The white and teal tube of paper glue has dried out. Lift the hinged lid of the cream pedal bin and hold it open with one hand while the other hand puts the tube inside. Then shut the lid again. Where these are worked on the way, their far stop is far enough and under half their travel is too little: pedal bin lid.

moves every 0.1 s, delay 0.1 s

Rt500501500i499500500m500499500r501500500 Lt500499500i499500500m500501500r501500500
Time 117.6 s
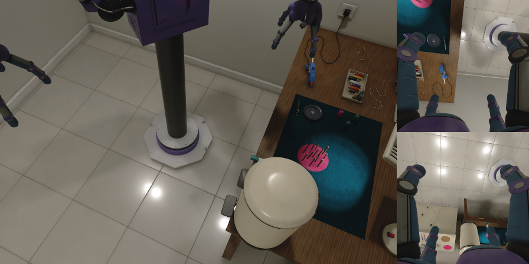C557 R367665389500600500588500547195t500390679i609500679m500609679r391500679 L604716510500600500412500453196t500610679i610500679m500390679r390500679

R501502499500500499500t500512500i488500500m500488500r512500500 L500502498499500501500t500488500i488500500m500512500r512500500
R504504497499499498500 L500505495498500503500i488500500m500512500r512500500
R509510493498497495500t500510500i489500500m500489500r511500500 L501510490496500505500t500489500i489500500m500511500r511500500
R514515489498496492500t500506499i490500499m500490499r510500499 L502515485493500508500t500494500i489500500m500511500r511500500
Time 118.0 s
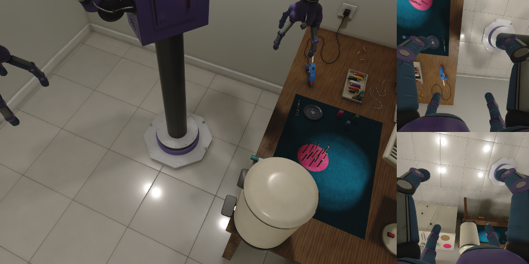C557 R368666388502600499588499548177t500401679i598500679m500598679r402500679 L604717509497600498412496453178t500599679i599500679m500401679r401500679

R519520486497495488500t500505500i489500500m500489500r511500500 L502520479491500511500t500495500i489500500m500511500r511500500
R523523483496495486500t500505500i489500500m500489500r511500500 L503525476489499513500t500495500i489500500m500511500r511500500
R525524482495495485500t500507500i488500500m500488500r512500500 L504527476487498514500t500494500i489500500m500511500r511500500
R527523483495496485500t500508500i489500500m500489500r511500500 L505527477486498514500t500493500i489500500m500511500r511500500
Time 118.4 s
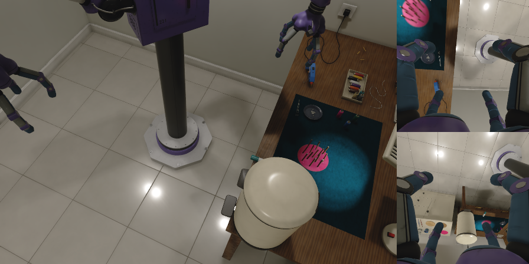C557 R377675381519598496583486554159t500408679i586500679m500586679r414500679 L604726499481597485414476455159t500592679i587500679m500413679r413500679

R527522484495497484500t500509500i489500500m500489500r511500500 L505527478486497513500t500492500i489500500m500511500r511500500
R526522483495497484500t500509500i488500500m500488500r512500500 L505527479486496512500t500491500i489500500m500511500r511500500
R526522484495497484500t500509500i488500500m500488500r512500500 L504526481486495511500t500491500i488500500m500512500r512500500
R527522485494497484500t500509500i488500500m500488500r512500500 L504526483485494511500t500491500i488500500m500512500r512500500
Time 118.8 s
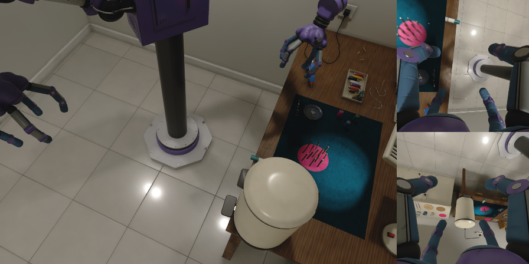C557 R389684374540591491575472560134t500419679i573500679m500572679r427500679 L606737489464586465423451458136t500582679i574500679m500426679r426500679

R527522485494498484500t500509500i488500500m500488500r512500500 L504525485485493511500t500491500i488500500m500512500r512500500
R526522485494498484500t500509500i488500500m500488500r512500500 L503524486485493510500t500491500i495500500m500505500r505500500
R526522486494498484500t500511500i488500500m500488500r512500500 L502524487485492509500t500489500i495500500m500505500r505500500
R525523487494499484500t500512500i488500500m500488500r512500500 L501523487485491509500t500488500
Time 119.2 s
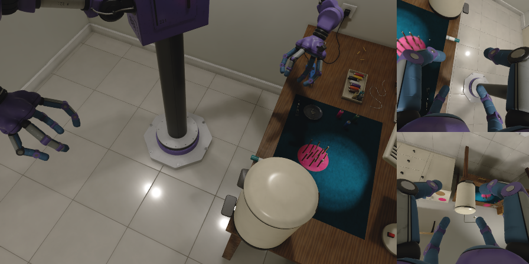C557 R401693368560579486565461565109t500430679i559500679m500559679r441500679 L607747483456571445436432464114t500571679i562500679m500438679r438500679

R525523488494500484500t500512500i487500500m500487500r513500500 L501521489485490508500t500498499i494500499m500506499r506500499
R526523488493500484500t500512500i487500500m500487500r513500500 L502520490486490507500t500490498i481500496m500519496r519500496
R526522490493500484500t500512500i487500500m500487500r513500500 L500519491486489507500t500495499i494500499m500506499r506500499
R525522491493501485500t500512500i488500500m500488500r512500500 L500518491487488507500t500487498i488500497m500512497r512500497
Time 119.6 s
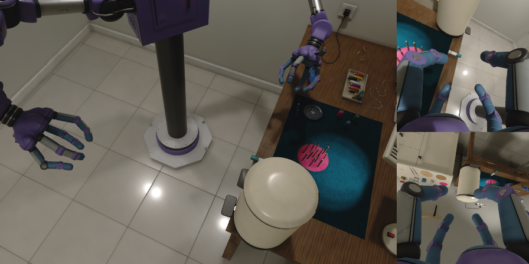C557 R412702363576562481555454570079t500445679i544500679m500544679r456500679 L608756478458552426450418472093t500561678i551500677m500449677r449500677

R525522492492502485500t500512500i494500500m500494500r506500500 L499516492487487507500t500501501i511500502m500489502r489500502
R525522494492502485500t500512500i496500500m500496500r504500500 L500516494488486506500i510500502m500490502r490500502
R525522495492503485500t500506500i498500499m500498499r502500499 L499516495489485505500
R525521496492504486500t500506497i488500495m500488495r512500495 L500514496490484505500
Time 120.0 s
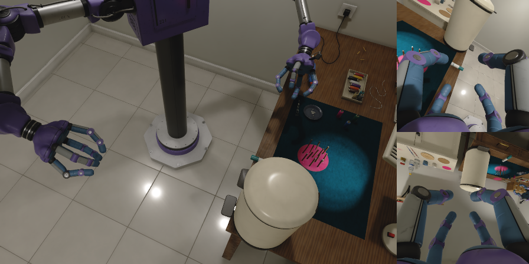C557 R423710359587542474546450573056t500460679i536500679m500536679r464500679 L608762474469533411463409479096t500558679i557500679m500443679r443500679

R526519498491505486500t500505500i499500500m500499500r501500500 L499513496491483505500
R526519499492505486500t500508497i490500496m500490496r510500496 L499513496493483505500
R525518502492507486500t500512495i485500493m500485493r515500493 L498512496494483505500
R524518503492508487500t500498501i503500501m500503501r497500501 L498512497496482505500
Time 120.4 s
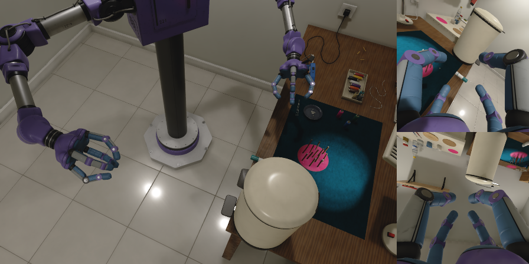C557 R434718359591520465541450577041t500467677i528500676m500528676r472500677 L609767472490520403475405483099t500559679i559500679m500441679r441500679

R525518505493509488500t500496503i509500504m500509504r491500504 L497512496498482506500
R526516506494510488500t500494504 L495512495500483507500
R525514508495511489500 L495512493501483508500
R526514509495511489500 L493514491504484509500
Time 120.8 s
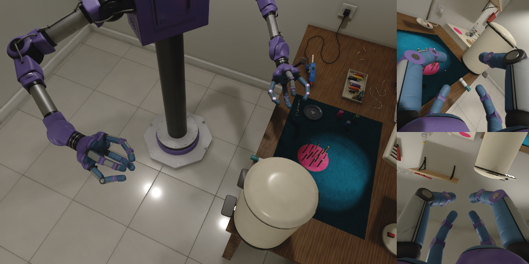C557 R444724360587500451542450576047t500465679i533500679m500533679r467500679 L608772470514517402489402481099t500559679i559500679m500441679r441500679

R525514510497512490500 L491514487506486510500
R525512510498512491500i501500500m500501500r499500500 L490515483508488510500
R524510511499512493500 L488515479510490511500
R524510510501512494500 L486516475512493512500
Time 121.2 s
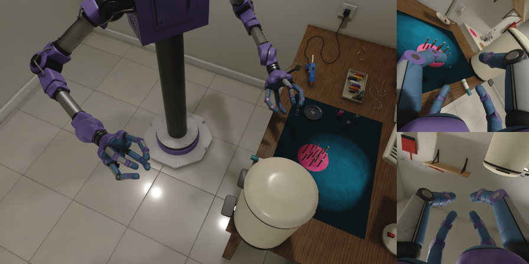C557 R454729364577486437548448570049t500465679i534500679m500534679r466500679 L605778464530529409507404472099t500559679i559500679m500441679r441500679

R524510511502511495500 L485517470513496512500
R525508511503509496500 L485519466513498513500
R526507510504508497500 L483519462514499513500
R527506510505507498500 L481519461515500513500
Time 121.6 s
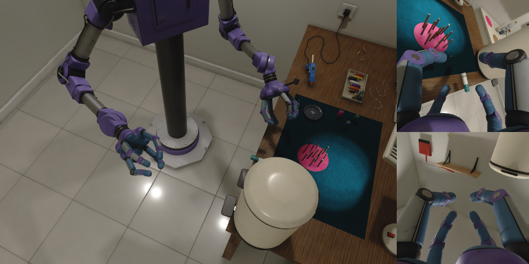C557 R464732368565483426554442561049t500465679i534500679m500534679r466500679 L598787451528550418526414457099t500559679i559500679m500440679r441500679

R529506509505505498500 L480517461516501512500
R531505508505504499500 L480516463517501511500
R534505506505503501500 L481516465517501510500
R538503505505501502500 L481515467517500509500
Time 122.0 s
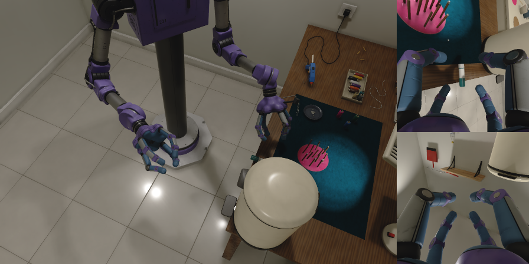C557 R477735371558487419558437552049t500465679i534500679m500534679r466500679 L589795435517571431539431439099t500559679i559500679m500440679r441500679

R541503503505499503500 L482514470518499508500
R543502500504498503500 L483513474518499506500
R544502497503497504500 L486512478518498505500
R545503494502496506500 L489511482518497503500
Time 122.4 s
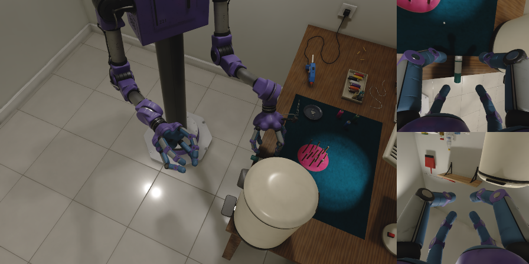C557 R495736372558494419560436548049t500465679i534500679m500534679r466500679 L582801424509587452546453424099t500559679i559500679m500440679r441500679

R544503491502496506500 L492509487519496501500
R543503490501495507500 L495508491519495500500
R539503491500495507500 L497505494516495499500
R532502492499496506500 L499503497513495498500
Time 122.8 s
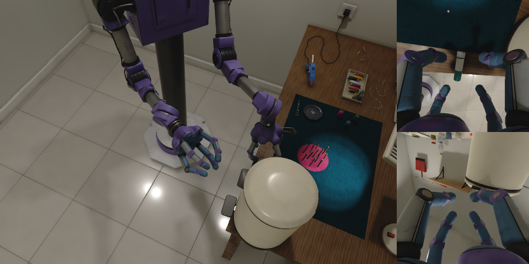C557 R514737369563500422563441551049t500465679i534500679m500534679r466500679 L579806419510597478551476418099t500559679i559500679m500440679r441500679

R523501494500497504500 L499501499510497498500
R514501496500498502500 L500500499506498498500
R507501498500499502500 L500500500503499499500
hold
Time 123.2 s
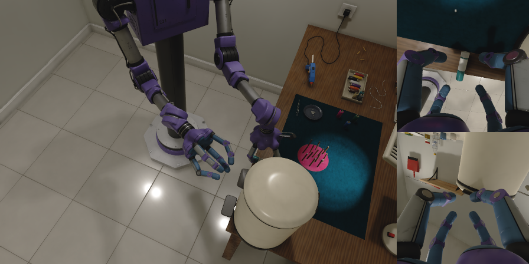C557 R523738367566503425564445553049t500465679i534500679m500534679r466500679 L578806419513599491555485418099t500559679i559500679m500440679r441500679

R500500499
hold
hold
R502500498 L500504499501502501500t500488500i488500500m500512500r512500500
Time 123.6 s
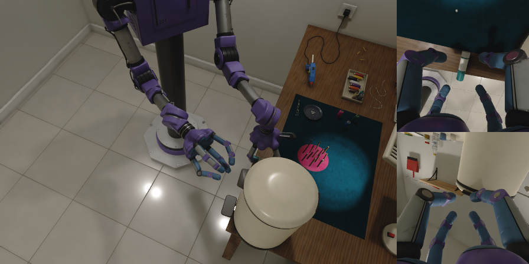C557 R523738367566504425564445554049t500465679i534500679m500534679r466500679 L578806419513599491555485417099t500559679i559500679m500440679r441500679

R505500495 L500509498502504503500
R510501491 L500516498503507504500t500488500i488500500m500512500r512500500
R513501489 L500522499504509505500t500497499i495500499m500505499r505500499
R515499488 L500524499504509506500t500489497i483500495m500517495r517500495
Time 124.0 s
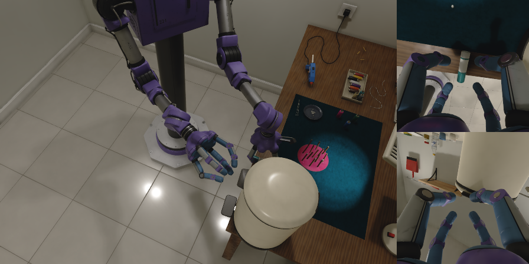C557 R526738364566504425564445554049t500465679i534500679m500534679r466500679 L578811419509599494549491413075t500547679i548500679m500452679r452500679

R515499488 L501524499504508506500t500496499i494500498m500506498r506500498
R513498489 L501521500503507504500t500488497i484500495m500516495r516500495
R511498491 L500516500501505503500t500500501i500500501m500500501r500500501
R507498494 L500511500500503502500t500504502i506500503m500494503r494500503
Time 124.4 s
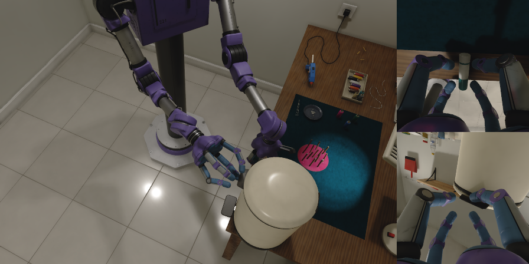C557 R532738359566504425564445554049t500465679i534500679m500534679r466500679 L578821419501600500539499408054t500538676i535500675m500465675r465500675

R505498496 L501506500500502501500
hold
hold
hold
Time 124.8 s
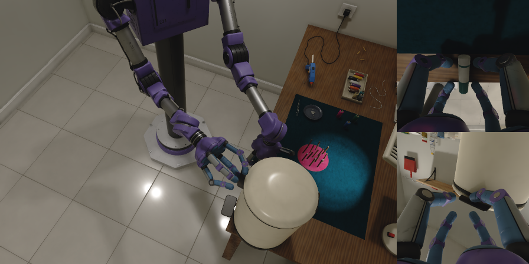C557 R534737357566504425564445554049t500465679i534500679m500534679r466500679 L578823419500600500537500407068t500544679i543500679m500457679r457500679

R500495500500500501500 Lt500488500i488500500m500512500r512500500
R501489500500499502500
R502482500500499505500 Lt500488500i487500500m500513500r513500500
R502479499500499507500 Lt500488500i487500500m500513500r513500500
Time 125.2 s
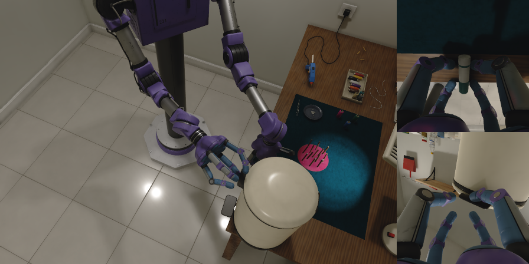C557 R534735358566505425565447554049t500465679i535499679m500534679r466500679 L578823419500600500537500407049t500534679i534500679m500466679r466500679

R505472499500499510500 Lt500493500i493500500m500507500r507500500
R508467498500499512500 Lt500495497i492500496m500508496r508500496
R512459498500499514500i498502500 L500497500500500501500t500492494i485501491m499515491r514499491
R515456497499499516500 L500492499499500502500t500488492i480502488m499520488r519499488
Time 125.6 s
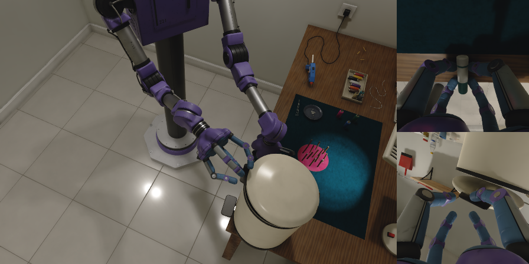C557 R536723357566515426572457555049t500465679i535499679m500534679r466500679 L578823419500600500537500407037t500528679i528499679m501472679r472501679

R519452496497499517500 L501483498498499503500i483503491m498517491r517498491
R524451495497499517500 L501475498496499504500m496514493r515496493
R528453494496499516500i497502499 L501465496494499506500i485506492r514495493
R531455494494498515500 L501458495492499507500r514494493
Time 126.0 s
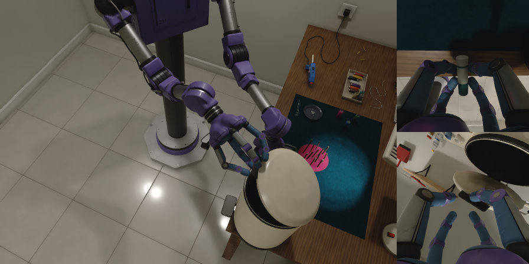C557 R545703355562528426579478558049t500465679i535499679m500534679r466500679 L578815418495600495538497407032t500527677i526497677m502475677r475503677

R534459493492498514500 L500451492489499508500i485507492m495513493
R536461493491498513500i498503499 L499448491486498508500
R539465492490499512500i499503499 L499446489485498508500
R541468491490498511500 L498447488485497508500i485509492m494513493r514493493
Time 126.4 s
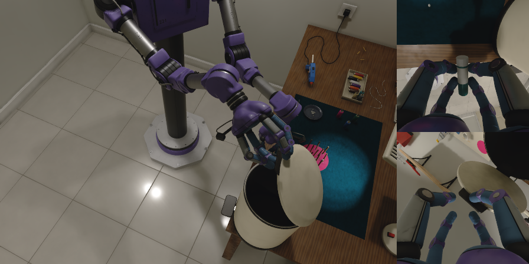C557 R559686352558532425579502561049t500465679i533500679m500534679r466500679 L578794414485596477540485410032t500527677i526497677m502475677r475503677

R543473491488497509500 L499447487484497508500
R543476491487497508500 L499447487483496508500
R543482491487497507500i499500500 L499447487483496508500i485510492m493513493r514492493
R540486491487497505500 L500448487483497509500
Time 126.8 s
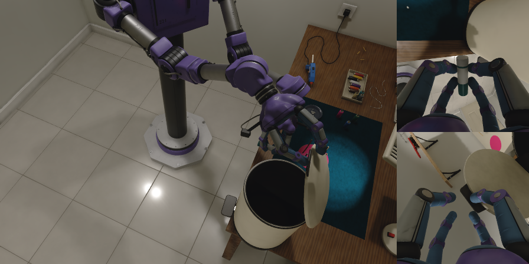C557 R577674347556527422575523562049t500465679i534502678m500534679r466500679 L577771408477586455547469418032t500527677i526498677m502475676r475503677

R533492492489497503500 L499448486483497509500
R526495494491498502500i499499500 L500450487484496509500i485511492m492513493r514491493
R517498496493498501500 L499462489488497507500
R511500498496498501500i500499500 L500477493492499504500i485512492
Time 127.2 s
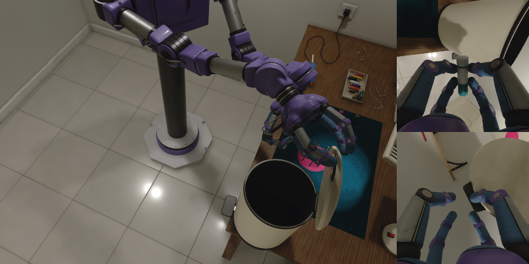C557 R590670344557519420572536560049t500465679i534501679m500534679r466500679 L576749402471570435556457429032t500527677i526498677m502475676r475502677

R505502498498499500500 L500490496496500502500
hold
Li485513492m491513494r514490493
Ri501500500
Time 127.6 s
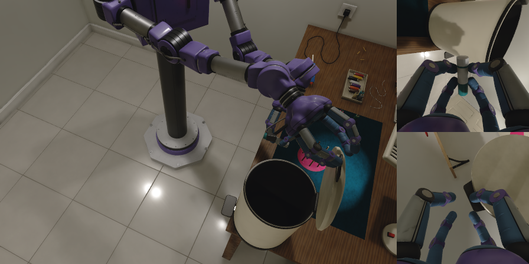C557 R592670344558516420571538559049t500465679i534500679m500534679r466500679 L576745400469566432557455431032t500527677i526498677m502475676r475502677

hold
hold
R499505499t500512500i488500500m500488500r512500500 L500494497498499502500t501489495m490513493r514489493
R497508499i488500500 L499487494495499503500
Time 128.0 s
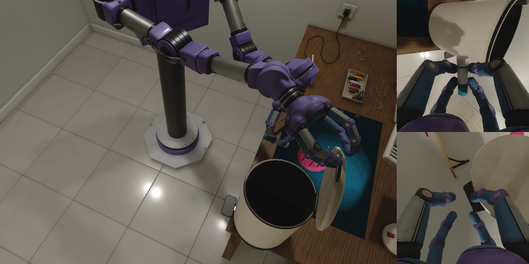C557 R592670344558516420571538559049t500466679i534500679m500534679r466500679 L576745400469566431557455431032t500527677i526498677m502475677r475502677

Rt500512500i488500500m500488500r513500500 L497475487491498506500
R500502499t500513500i487500499m501486499r513500499 L495467480487497509500
R501500499t500507500i491501499m502495498r507500499 L493464476486497510500t501489494m489513493r514488492
R501499499499500500500t500502498i492501496m503490495r505500497 L490467473486497511500
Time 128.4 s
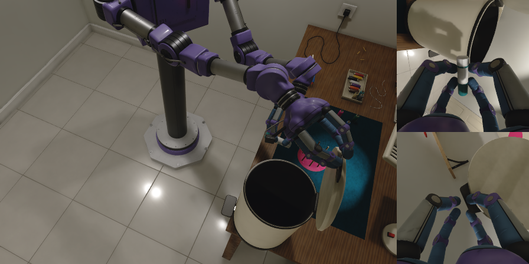C557 R591672344558517420571538560024t500482679i524498681m497526682r481500679 L575733394466552422564452440032t500527677i526498677m502475677r475502677

R501499498t500503495i486501491m504483490r508500493 L488470470486496512500
R502498498499499500500t500512492i475501486m504470485r519500489 L487474467487496512500
R502498499499499500500t500513494m504470486r518500491 L487478462488495513500t501489495m488513493
R501497499m505473486r513500494 L487482457490493513500
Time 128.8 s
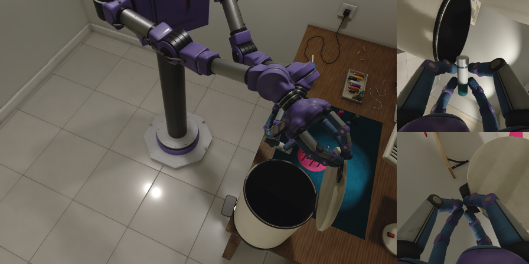C557 R592672344558516420571539559010t500489674i515496676m494519678r492501673 L570720380462530413575454452032t500527677i526498677m502475677r475501677

R501501499499500501500t500502500i493502497m505490495r502499500 L489492453494492512500
Rt500496502i502502501m504500499r494500503 L491500451498492509500
R501502499t500497503i502502503m504500502r494501505 L494511454503492505500
L496518459506492502500
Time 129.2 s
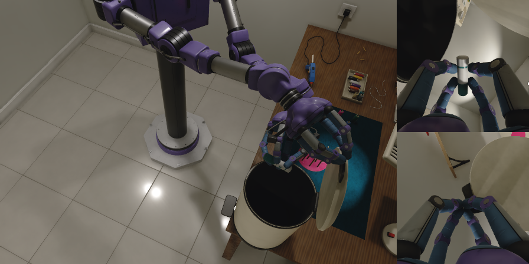C557 R593671344558515420570540559008t500486677i512499676m497514677r490500675 L565717360467519407585464463032t500527677i526498677m502475677r475502677

Rt500501501i501501503r498501503 L499523465509493499500t501489494m487513493
Rt500501499i499501500m504497498r502501499 L501526471510495497500
Rt500507496i491501495m504489493r511501494 L503527478511496495500
Rt500512493i484500490m503481488r518501489 L504527484511496494500
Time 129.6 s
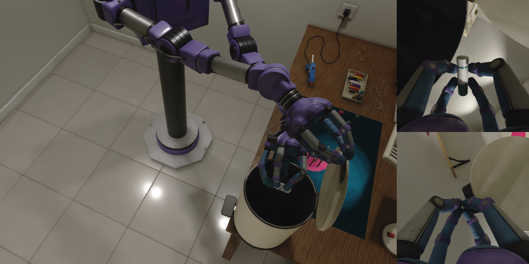C557 R593671343558515420570540559008t500486678i511500677m497514678r487500678 L565726346475531408588467465032t500527677i526498677m502475677r475502677

Rt500510495i487500492m503485491r514501491 L503522490511497494500
Rt500502499i497500499m503495498r504501498 L503519494510498494500
Rt500499501i502500501m503500500r499501500 L503515497508499495500
Rt500496501i503500502m503503501r496501501 L503513499506499496500
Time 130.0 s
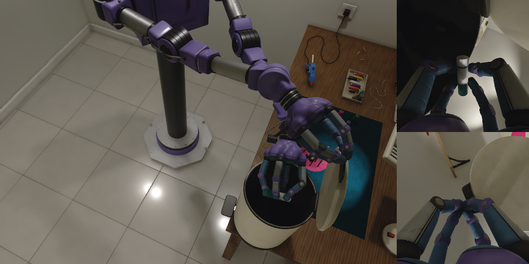C557 R593671344558515420570540559004t500488677i509501677m498512677r489500677 L567736342481545413586465463032t500527677i526498677m502475677r475502677

Rt500499499i501500500m503500499r500501499 L502508500504499497500
Rt500500499i499500499 L502505500
Rt500506496i492500495m503492495r509501495
Rt500511494i485500491m503485491r516501491
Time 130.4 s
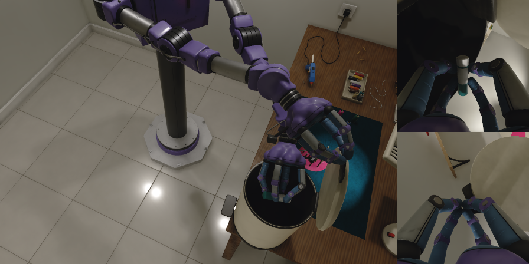C557 R593671343558515420570540559007t500486677i510500677m498513677r487500677 L568739342483550415585464462032t500527677i526498677m502475677r475502677

Rt500509495i487500492m503487492r514501492 L500501500501500499500
Rt500502500i497500499m503497499r503501499 Lt501489494r514488493
Rt500499501i501500501m503501501r499501501
Rt500499501i501500501 Lt501489494
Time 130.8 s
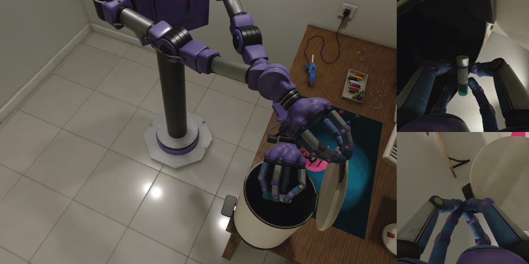C557 R593671343558515420570540559005t500487677i509500676m498512676r489499677 L568739342484550415585464462032t500527677i526498677m502475677r475502677

L500500500t501489494
Rm504500500 Lt501489494
Lt501489494
Lt501489494
Rr501501499 Lt501489494
Rt500501499 Lt501489494
Lt501489494
Rm503499499 Lt501489494
Lt501488494
Rm503499500 Lt501488494
Rm503499500 Lt501489494
Lt501489494r514488492
Ri499500500 Lt501488494
Lt501488494
Rr502502500 Lt502488494
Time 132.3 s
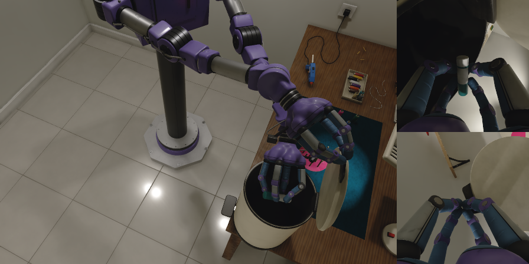C557 R593671343558515420570540559007t500486677i510500677m497513677r487500678 L568739342484550415585464462032t500527677i526498677m502475677r475502677

Lt502489494
Rm503498499r502502499 Lt502488494
Lt502488494
Lt502488494
Lt502488494
Lt502488494
Lt502488494
Lt502488494
Lt502488494
Lt502488494
Lt502488494
Lt502488494
Lt502488494
Lt502488494
Lt502488494
Lt502488494
Rm502498499 Lt502488494
Lt502488494
Lt502488494
Lt502488494
Lt502488494
Lt502488494
Lt502488494
Lt502488494
Lt502488494
Lt502488494
Lt502488494
Lt502488494
Lt502488494
Lt502488494
Lt502488494
Lt502488494
Lt502488494
Lt502488494
R500499500 Lt502488494
R499493500 Lt502488494
R499491500 Lt502488494
Lt502488494
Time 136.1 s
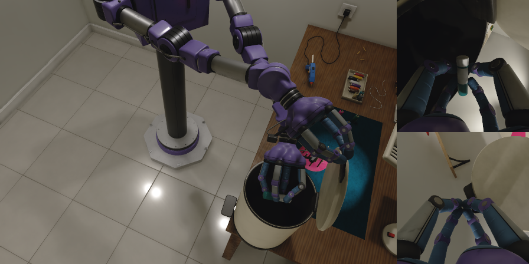C557 R592669343558516420570540559007t500486677i510500677m499513677r487500677 L568739342484550415585464462032t500527677i526498677m502475677r475502677

Rt500506497i491500495m501490495r509501495 Lt502488494
R500500500t500511494i484500490m501483490r516501490 Lt502488494
Rt500509495i487500492m501486492r513501492 Lt502488494
Rt500502499i497500498m501496498r502501499 Lt502488494
Rt500499501i501499500m501500500r499501501 Lt502488494
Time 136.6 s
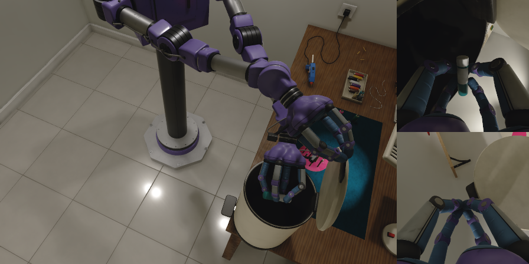C557 R592668343558516420570540559004t500488677i509500677m499511677r490500676 L568739342484550415585464462032t500527677i526498677m502475677r475502677

R500499500t500493501i507499501m500506501r493501502 Lt502488494
R500498500t500484501i517499502m500515502r483501502 Lt502488494
R500498500t500484501i523500502m500521502r477501502 Lt502488494
Rt500483501i520500501m500518501 Lt502488494
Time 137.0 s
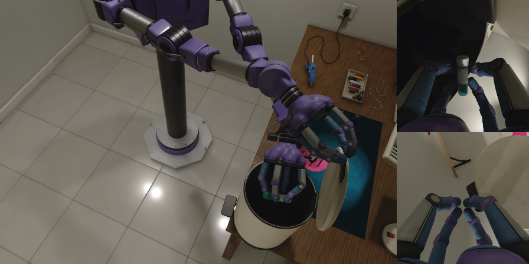C557 R592668343558516420570540559023t500477678i519499678m499520678r480500678 L568739342484550415585464462032t500527677i526498677m502475677r475502677

Lt502488494
Rt500495500r495500500 Lt502488494
R500500499 Lt502488494
R502502496499502498500 Lt502488494
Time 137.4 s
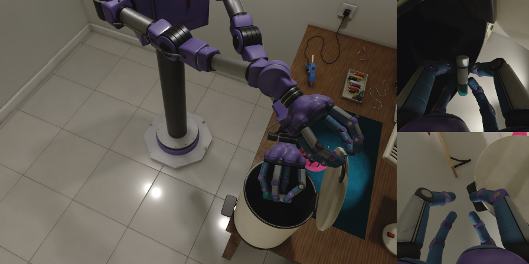C557 R592668343558516420570540559050t500465679i534500678m499534679r465501679 L568739342484550415585464462032t500527677i526498677m502475677r475502677

R503504495497502497500m501500500r501499500 Lt502488494
R503509498497502497500 Lt502488494
R502515498498502497500 Lt502488494
R500512499500502499500 Lt502488494
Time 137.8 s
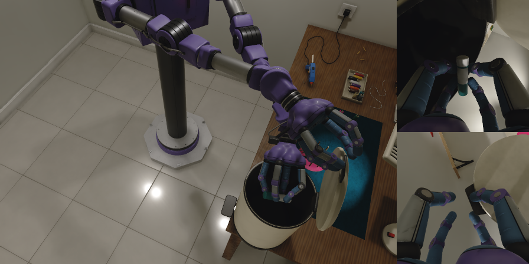C557 R593671342556511418573539555050t500465679i535500679m500534679r465500679 L568739342484550415585464462032t500527677i526498677m502475677r475502677

R497505501502501501500 Lt502488494
R492503503505501504500i501502501 Lt502488494m488514492
R489503504508502507500i501502501 Lt502488494
R489500505509502507500 Lt502488494
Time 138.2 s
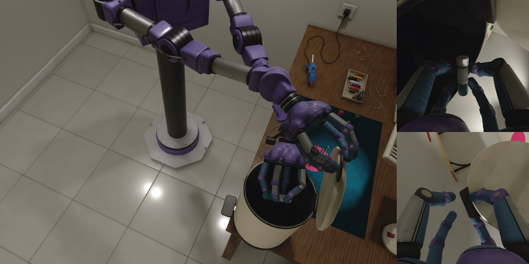C557 R591674342554516417573539556050t500465679i535500679m500535679r465500679 L568739342484550415585464462032t500527677i526498677m502475677r475502677

R490500505508502506500i500499500 Lt502488494
R494501502505502504500i500499500 Lt502488494
R498501500502501502500 Lt502488494
Lt502488494
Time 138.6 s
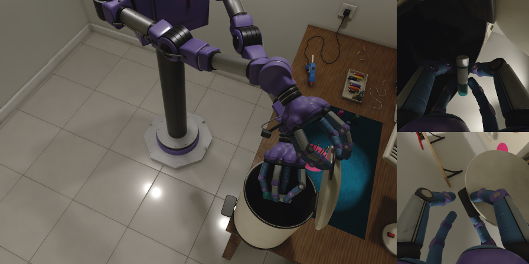C557 R587674344550528418572539557050t500465679i535500679m500535679r466500679 L568739342484550415585464462032t500527677i526498677m502475677r475502677

Lt502488494
Rt500506500i494500500m500495500r506500500 Lt502488494
R500499499t500512500i488500500m500488500r512500500 Lt502488494
Rt500512500i488500500r512500500 Lt502488494
R499500499t500512500i487500500m500488500r513500500 Lt502488494
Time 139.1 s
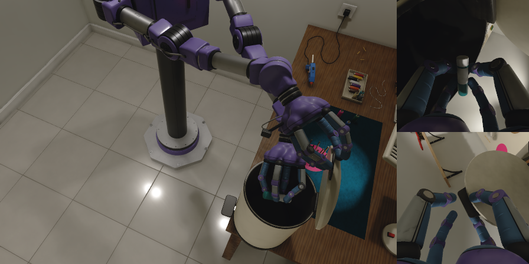C557 R588674344550528418572539557041t500470679i531500679m500531679r470500679 L568739342484550415585464462032t500527677i526498677m502475677r475502677

Rt500500499i496501497m501496497r502500498 Lt502488494
Rt500502497i490501494m502490494r505500495 Lt502488494
Rt500505495i484502490m503483490r510500492 Lt502488494
R500498499t500510494i479501488m502479489r514500491 Lt502488494
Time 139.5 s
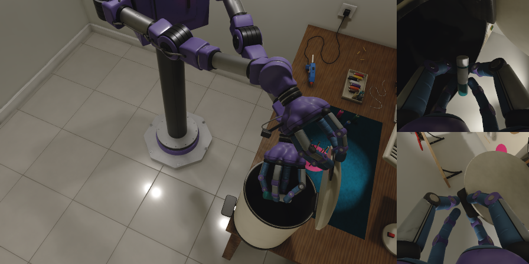C557 R587675344550529418572539557030t500477678i527499680m498527679r479500677 L568739342484550415585464462032t500527677i526498677m502475677r475502677

Rt500503498i486502493m503486493r506500497 Lt502488494
Rt500496502i494503497m504494497r495500503 Lt502488494
Ri498503500r492500505 Lt502488494
Rm503497499 Lt502488494
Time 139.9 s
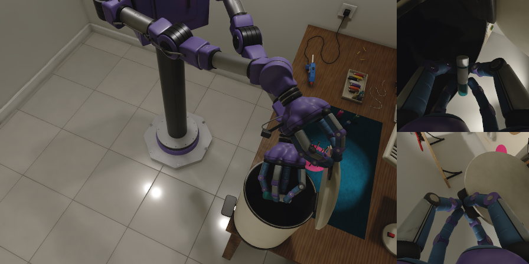C557 R587675343549529418572539557019t500483674i519497675m497522677r488500672 L568739342484550415585464462032t500527677i526498677m502475677r475502677

Rt500499501 Lt502488494
Lt502488494
Lt502488494
Lt502488494
Lt502488494
Lt502488494
Lt502488494
R500500500 Lt502488494
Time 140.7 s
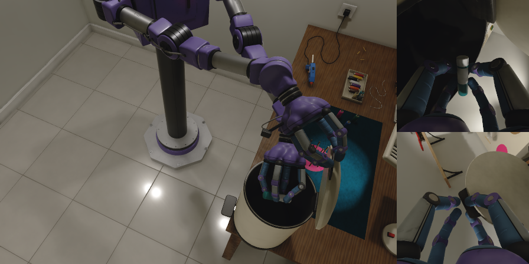C557 R587674343550528418572539557025t500479677i520499676m498525678r482500675 L568739342484550415585464462032t500527677i526498677m502475677r475502677

Lt502489494
Lt502489494
Lt502488494
Lt502488494
Lt502488494
Lt502489494
Lt502489494
Lt502488494
Lt502488494
Lt502488494
Lt502489494
Lt502489494
Lt502488494
Lt502488494
Lt502488494
Lt502489494
Lt502489494
Lt502489494
Lt502488494
Lt502488494
Lt502489494
Lt502489494
Lt502489494
Lt502488494
Lt502488494
Lt502489494
Lt502489494
Lt502489494
Lt502489494
Lt502489494
Lt502489494
Lt502489495
Lt502489495
Lt502489494
Lt502488494
Lt501494497i492504496m496507497r507496497
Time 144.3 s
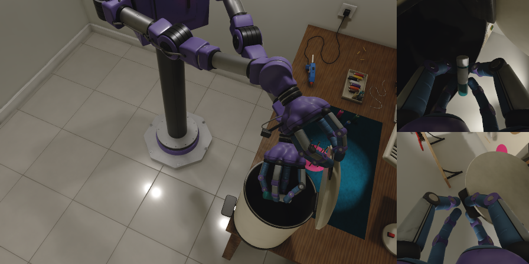C557 R587674343550528418572539557025t500479677i520499676m497524678r482500675 L568739342484550415585464462032t500527677i526498677m502475677r475502677

L500499500t500500501i499500500m500501500r501500500
Lt500502500i502500500m500498500r498500500
Lt500504500i504501500m499496500r496499500
L499498500499500501500t500512500i512502500m498488500r488498500
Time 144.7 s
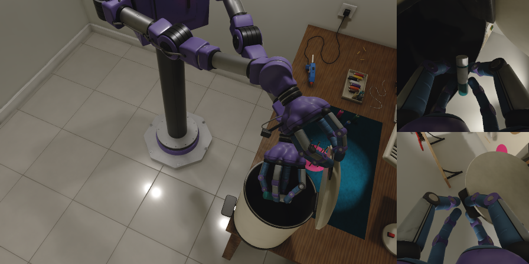C557 R587674343550528418572539557025t500479677i520499676m497524678r482500675 L568739342484550415585464462036t500528678i528496677m503473677r473503677

L499496500498500501500t500521501i522503501m497478501r478497501
L498492500496500502500t500516501i518503501r482498501
L496485501494500503500i511502501m499488501r489499501
L493481503492500504500i503501501m500497501
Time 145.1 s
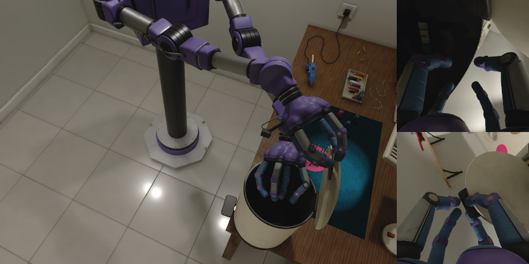C557 R587674343550528418572539557025t500479677i520499676m497524678r482500675 L567736342483546413586464464074t500547678i546500678m500454678r455500678

L490476506490500505500r499500501
L486475510488501504500
L483476514487501501500
L479479517487502498500
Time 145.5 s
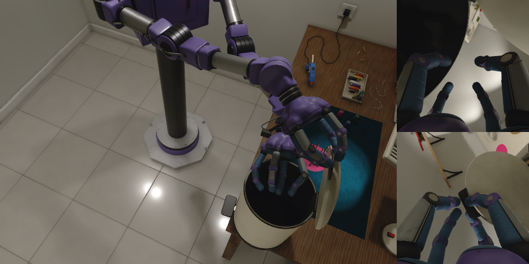C557 R587674343550528418572539557025t500479677i520499676m497524678r482500675 L563725345480532407588464469076t500548678i548500679m500453679r453500679

L476482520487502495500
L483484526489502493500
L495484534494502492500
L510485539500502494500
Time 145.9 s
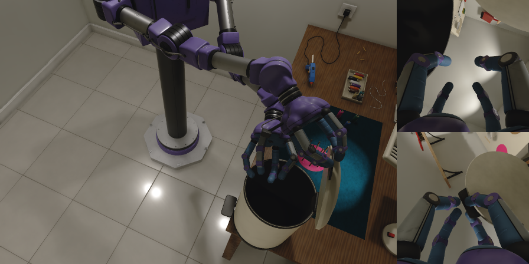C557 R587674343550528418572539557025t500479677i520499676m497524678r482500675 L555717355480519404584452474075t500548678i548500679m500453679r453500679

L522489541505502499500
R499500500 L528495541510502503500
R496501501501500499500 L530502542515502504500
R491502502503500497500 L528505541517502504500
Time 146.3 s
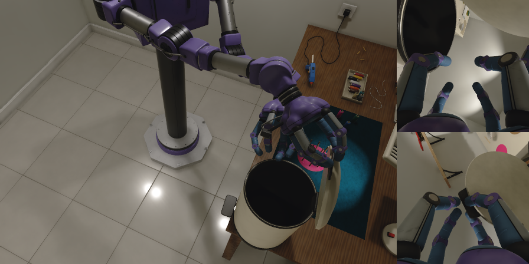C557 R587674344550528418572539557025t500479677i520499676m497524678r482500675 L564714373479528406583454468075t500548678i548500679m500453679r453500679

R485504504504500496500 L526505541518502503500
R480506505505501495500 L523501539517502501500
R478508506506501495500 L521493536515501500500
R479509506506501495500 L517490529512501500500
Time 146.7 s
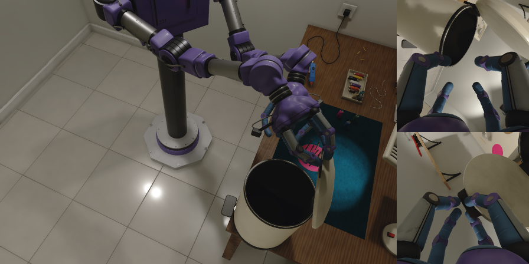C557 R580676346550531419575531559024t500479677i520498676m498523678r482500675 L574716390476548416584466457075t500548678i548500679m500453679r453500679

R479509506505500495500 L512492519508501500500
R483509505504500495500 L507496510
R488507503503500496500 L503498503502500499500
R494504502
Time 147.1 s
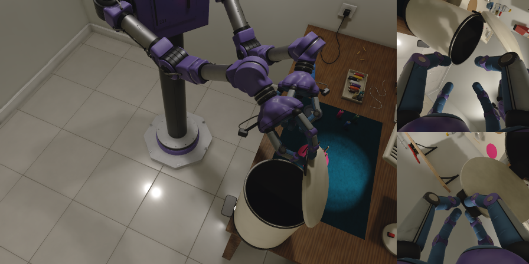C557 R572680348552532421577521560022t500479677i519499676m499521677r482500675 L578713398475555420583470454075t500548678i548500679m500453679r453500679

hold
hold
L500500500
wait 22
R497498501501500499500i499501499
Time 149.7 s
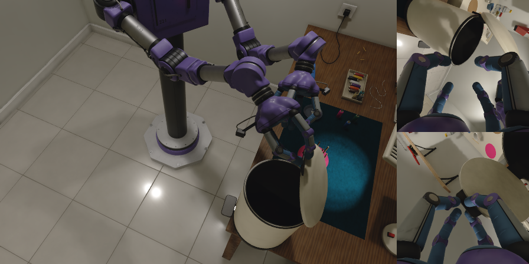C557 R571680348553533421577520560022t500479677i519499676m499521677r482500675 L578713398476556421583470454075t500548678i548500679m500453679r453500679

R493498501503500497500t500496500i503501500m501502500r495500501
R484502503505500494500t500490502i510501502m501509502r488500503
R475510506506501491500t500487502i514501502m501513502r485500503
R468521508507501489500i512500503m501512502r488500503
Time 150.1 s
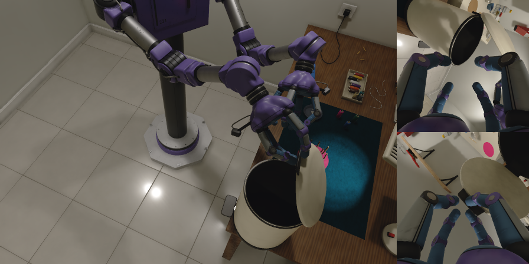C557 R566681350554533423579512561032t500473678i524500677m500525677r476500677 L578713398476556421583470454075t500548678i548500679m500453679r453500679

R465529509508501487500r493500501
R465534508508501487500i503500501
R466537507508501487500
R469540506507501487500i501500500
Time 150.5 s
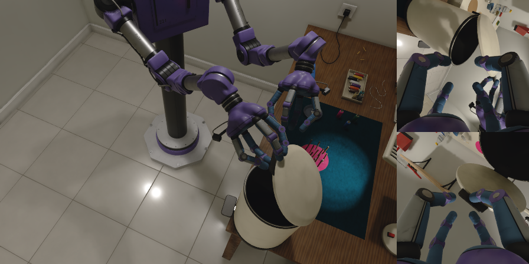C557 R552693353559531425580491559049t500466679i533500679m500534679r466500679 L578713398476556421583470453075t500548678i548500679m500453679r453500679

R472543505506501486500
R475545505505501485500
R477547505504502484500
R481547504502502483500
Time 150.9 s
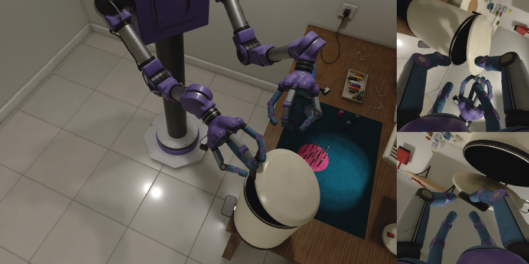C557 R541711356564524427577470556049t500466679i535500679m500534679r466500679 L578713398476556421583470453075t500548678i548500679m500453679r453500679

R485546503501501483500
R489539502501501486500
R492531501500501489500
R496521501499501492500
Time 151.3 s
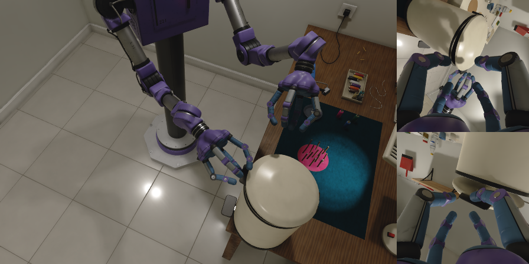C557 R535728357566511426569452554049t500466679i535500679m500534679r466500679 L578713397476556421583470453075t500548678i548500679m500453679r453500679

R497514500500501494500
R498507500500500496500i498501499
R499506500500500498500
R499505500500500499500
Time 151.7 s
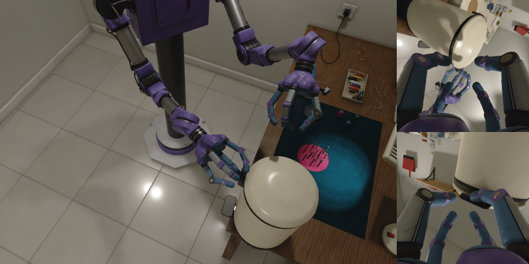C557 R534733357566506425565447554049t500466679i535500679m500534679r466500679 L578713398476556421583470454075t500548678i548500679m500453679r453500679

R500504501500500498500
R500504500
R500504500500500498500i498501499
R499504500
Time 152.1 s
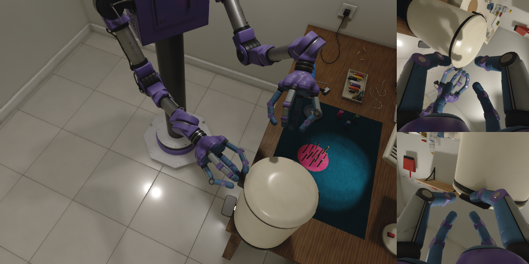C557 R534735357566504425564445554049t500466679i535500679m500534679r466500679 L578713397476556421583470454075t500548678i548500679m500453679r453500679

R499504501500500499500
R498503502i498500499
R496503503500500499500
R492503506i499500500
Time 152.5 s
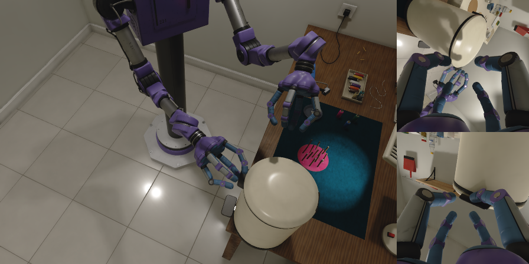C557 R533737358566503425563445554049t500466679i534500678m500534679r466500679 L578713398476556421583470454075t500548678i548500679m500453679r453500679

R487503509500500499500i501500500
R481500511499499499500i501500501
R476498513499498499500
R473498515
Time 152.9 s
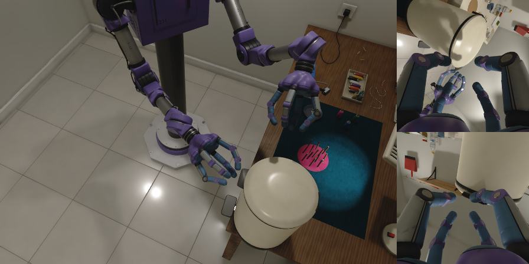C557 R527737362567502426562444555049t500466679i534500678m500534679r466500679 L578713398476556421583470453075t500548678i548500679m500453679r453500679

R474501517499499499500
R480502514
R487502509
R494501504
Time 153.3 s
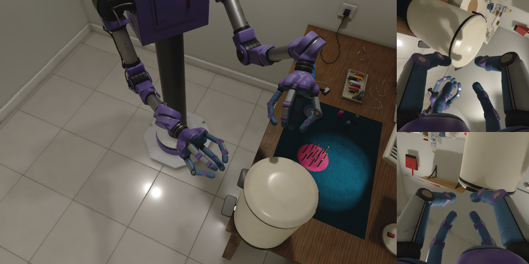C557 R517737368568500426561444556049t500466679i534500679m500534679r466500679 L578713398476556421583470453075t500548678i548500679m500453679r453500679

hold
hold
hold
hold
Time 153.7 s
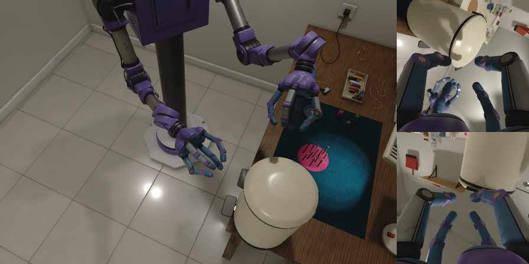C557 R516737369568500427561444556049t500466679i534500679m500534679r466500679 L578713398476556421583470454075t500548678i548500679m500453679r453500679

hold
hold
hold
hold
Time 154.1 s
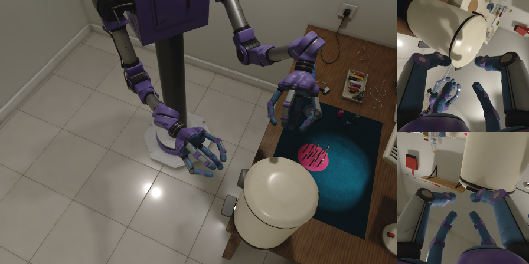C557 R516737369568500427561444556049t500466679i534500679m500534679r466500679 L578713398476556421583470454075t500548678i548500679m500453679r453500679

done
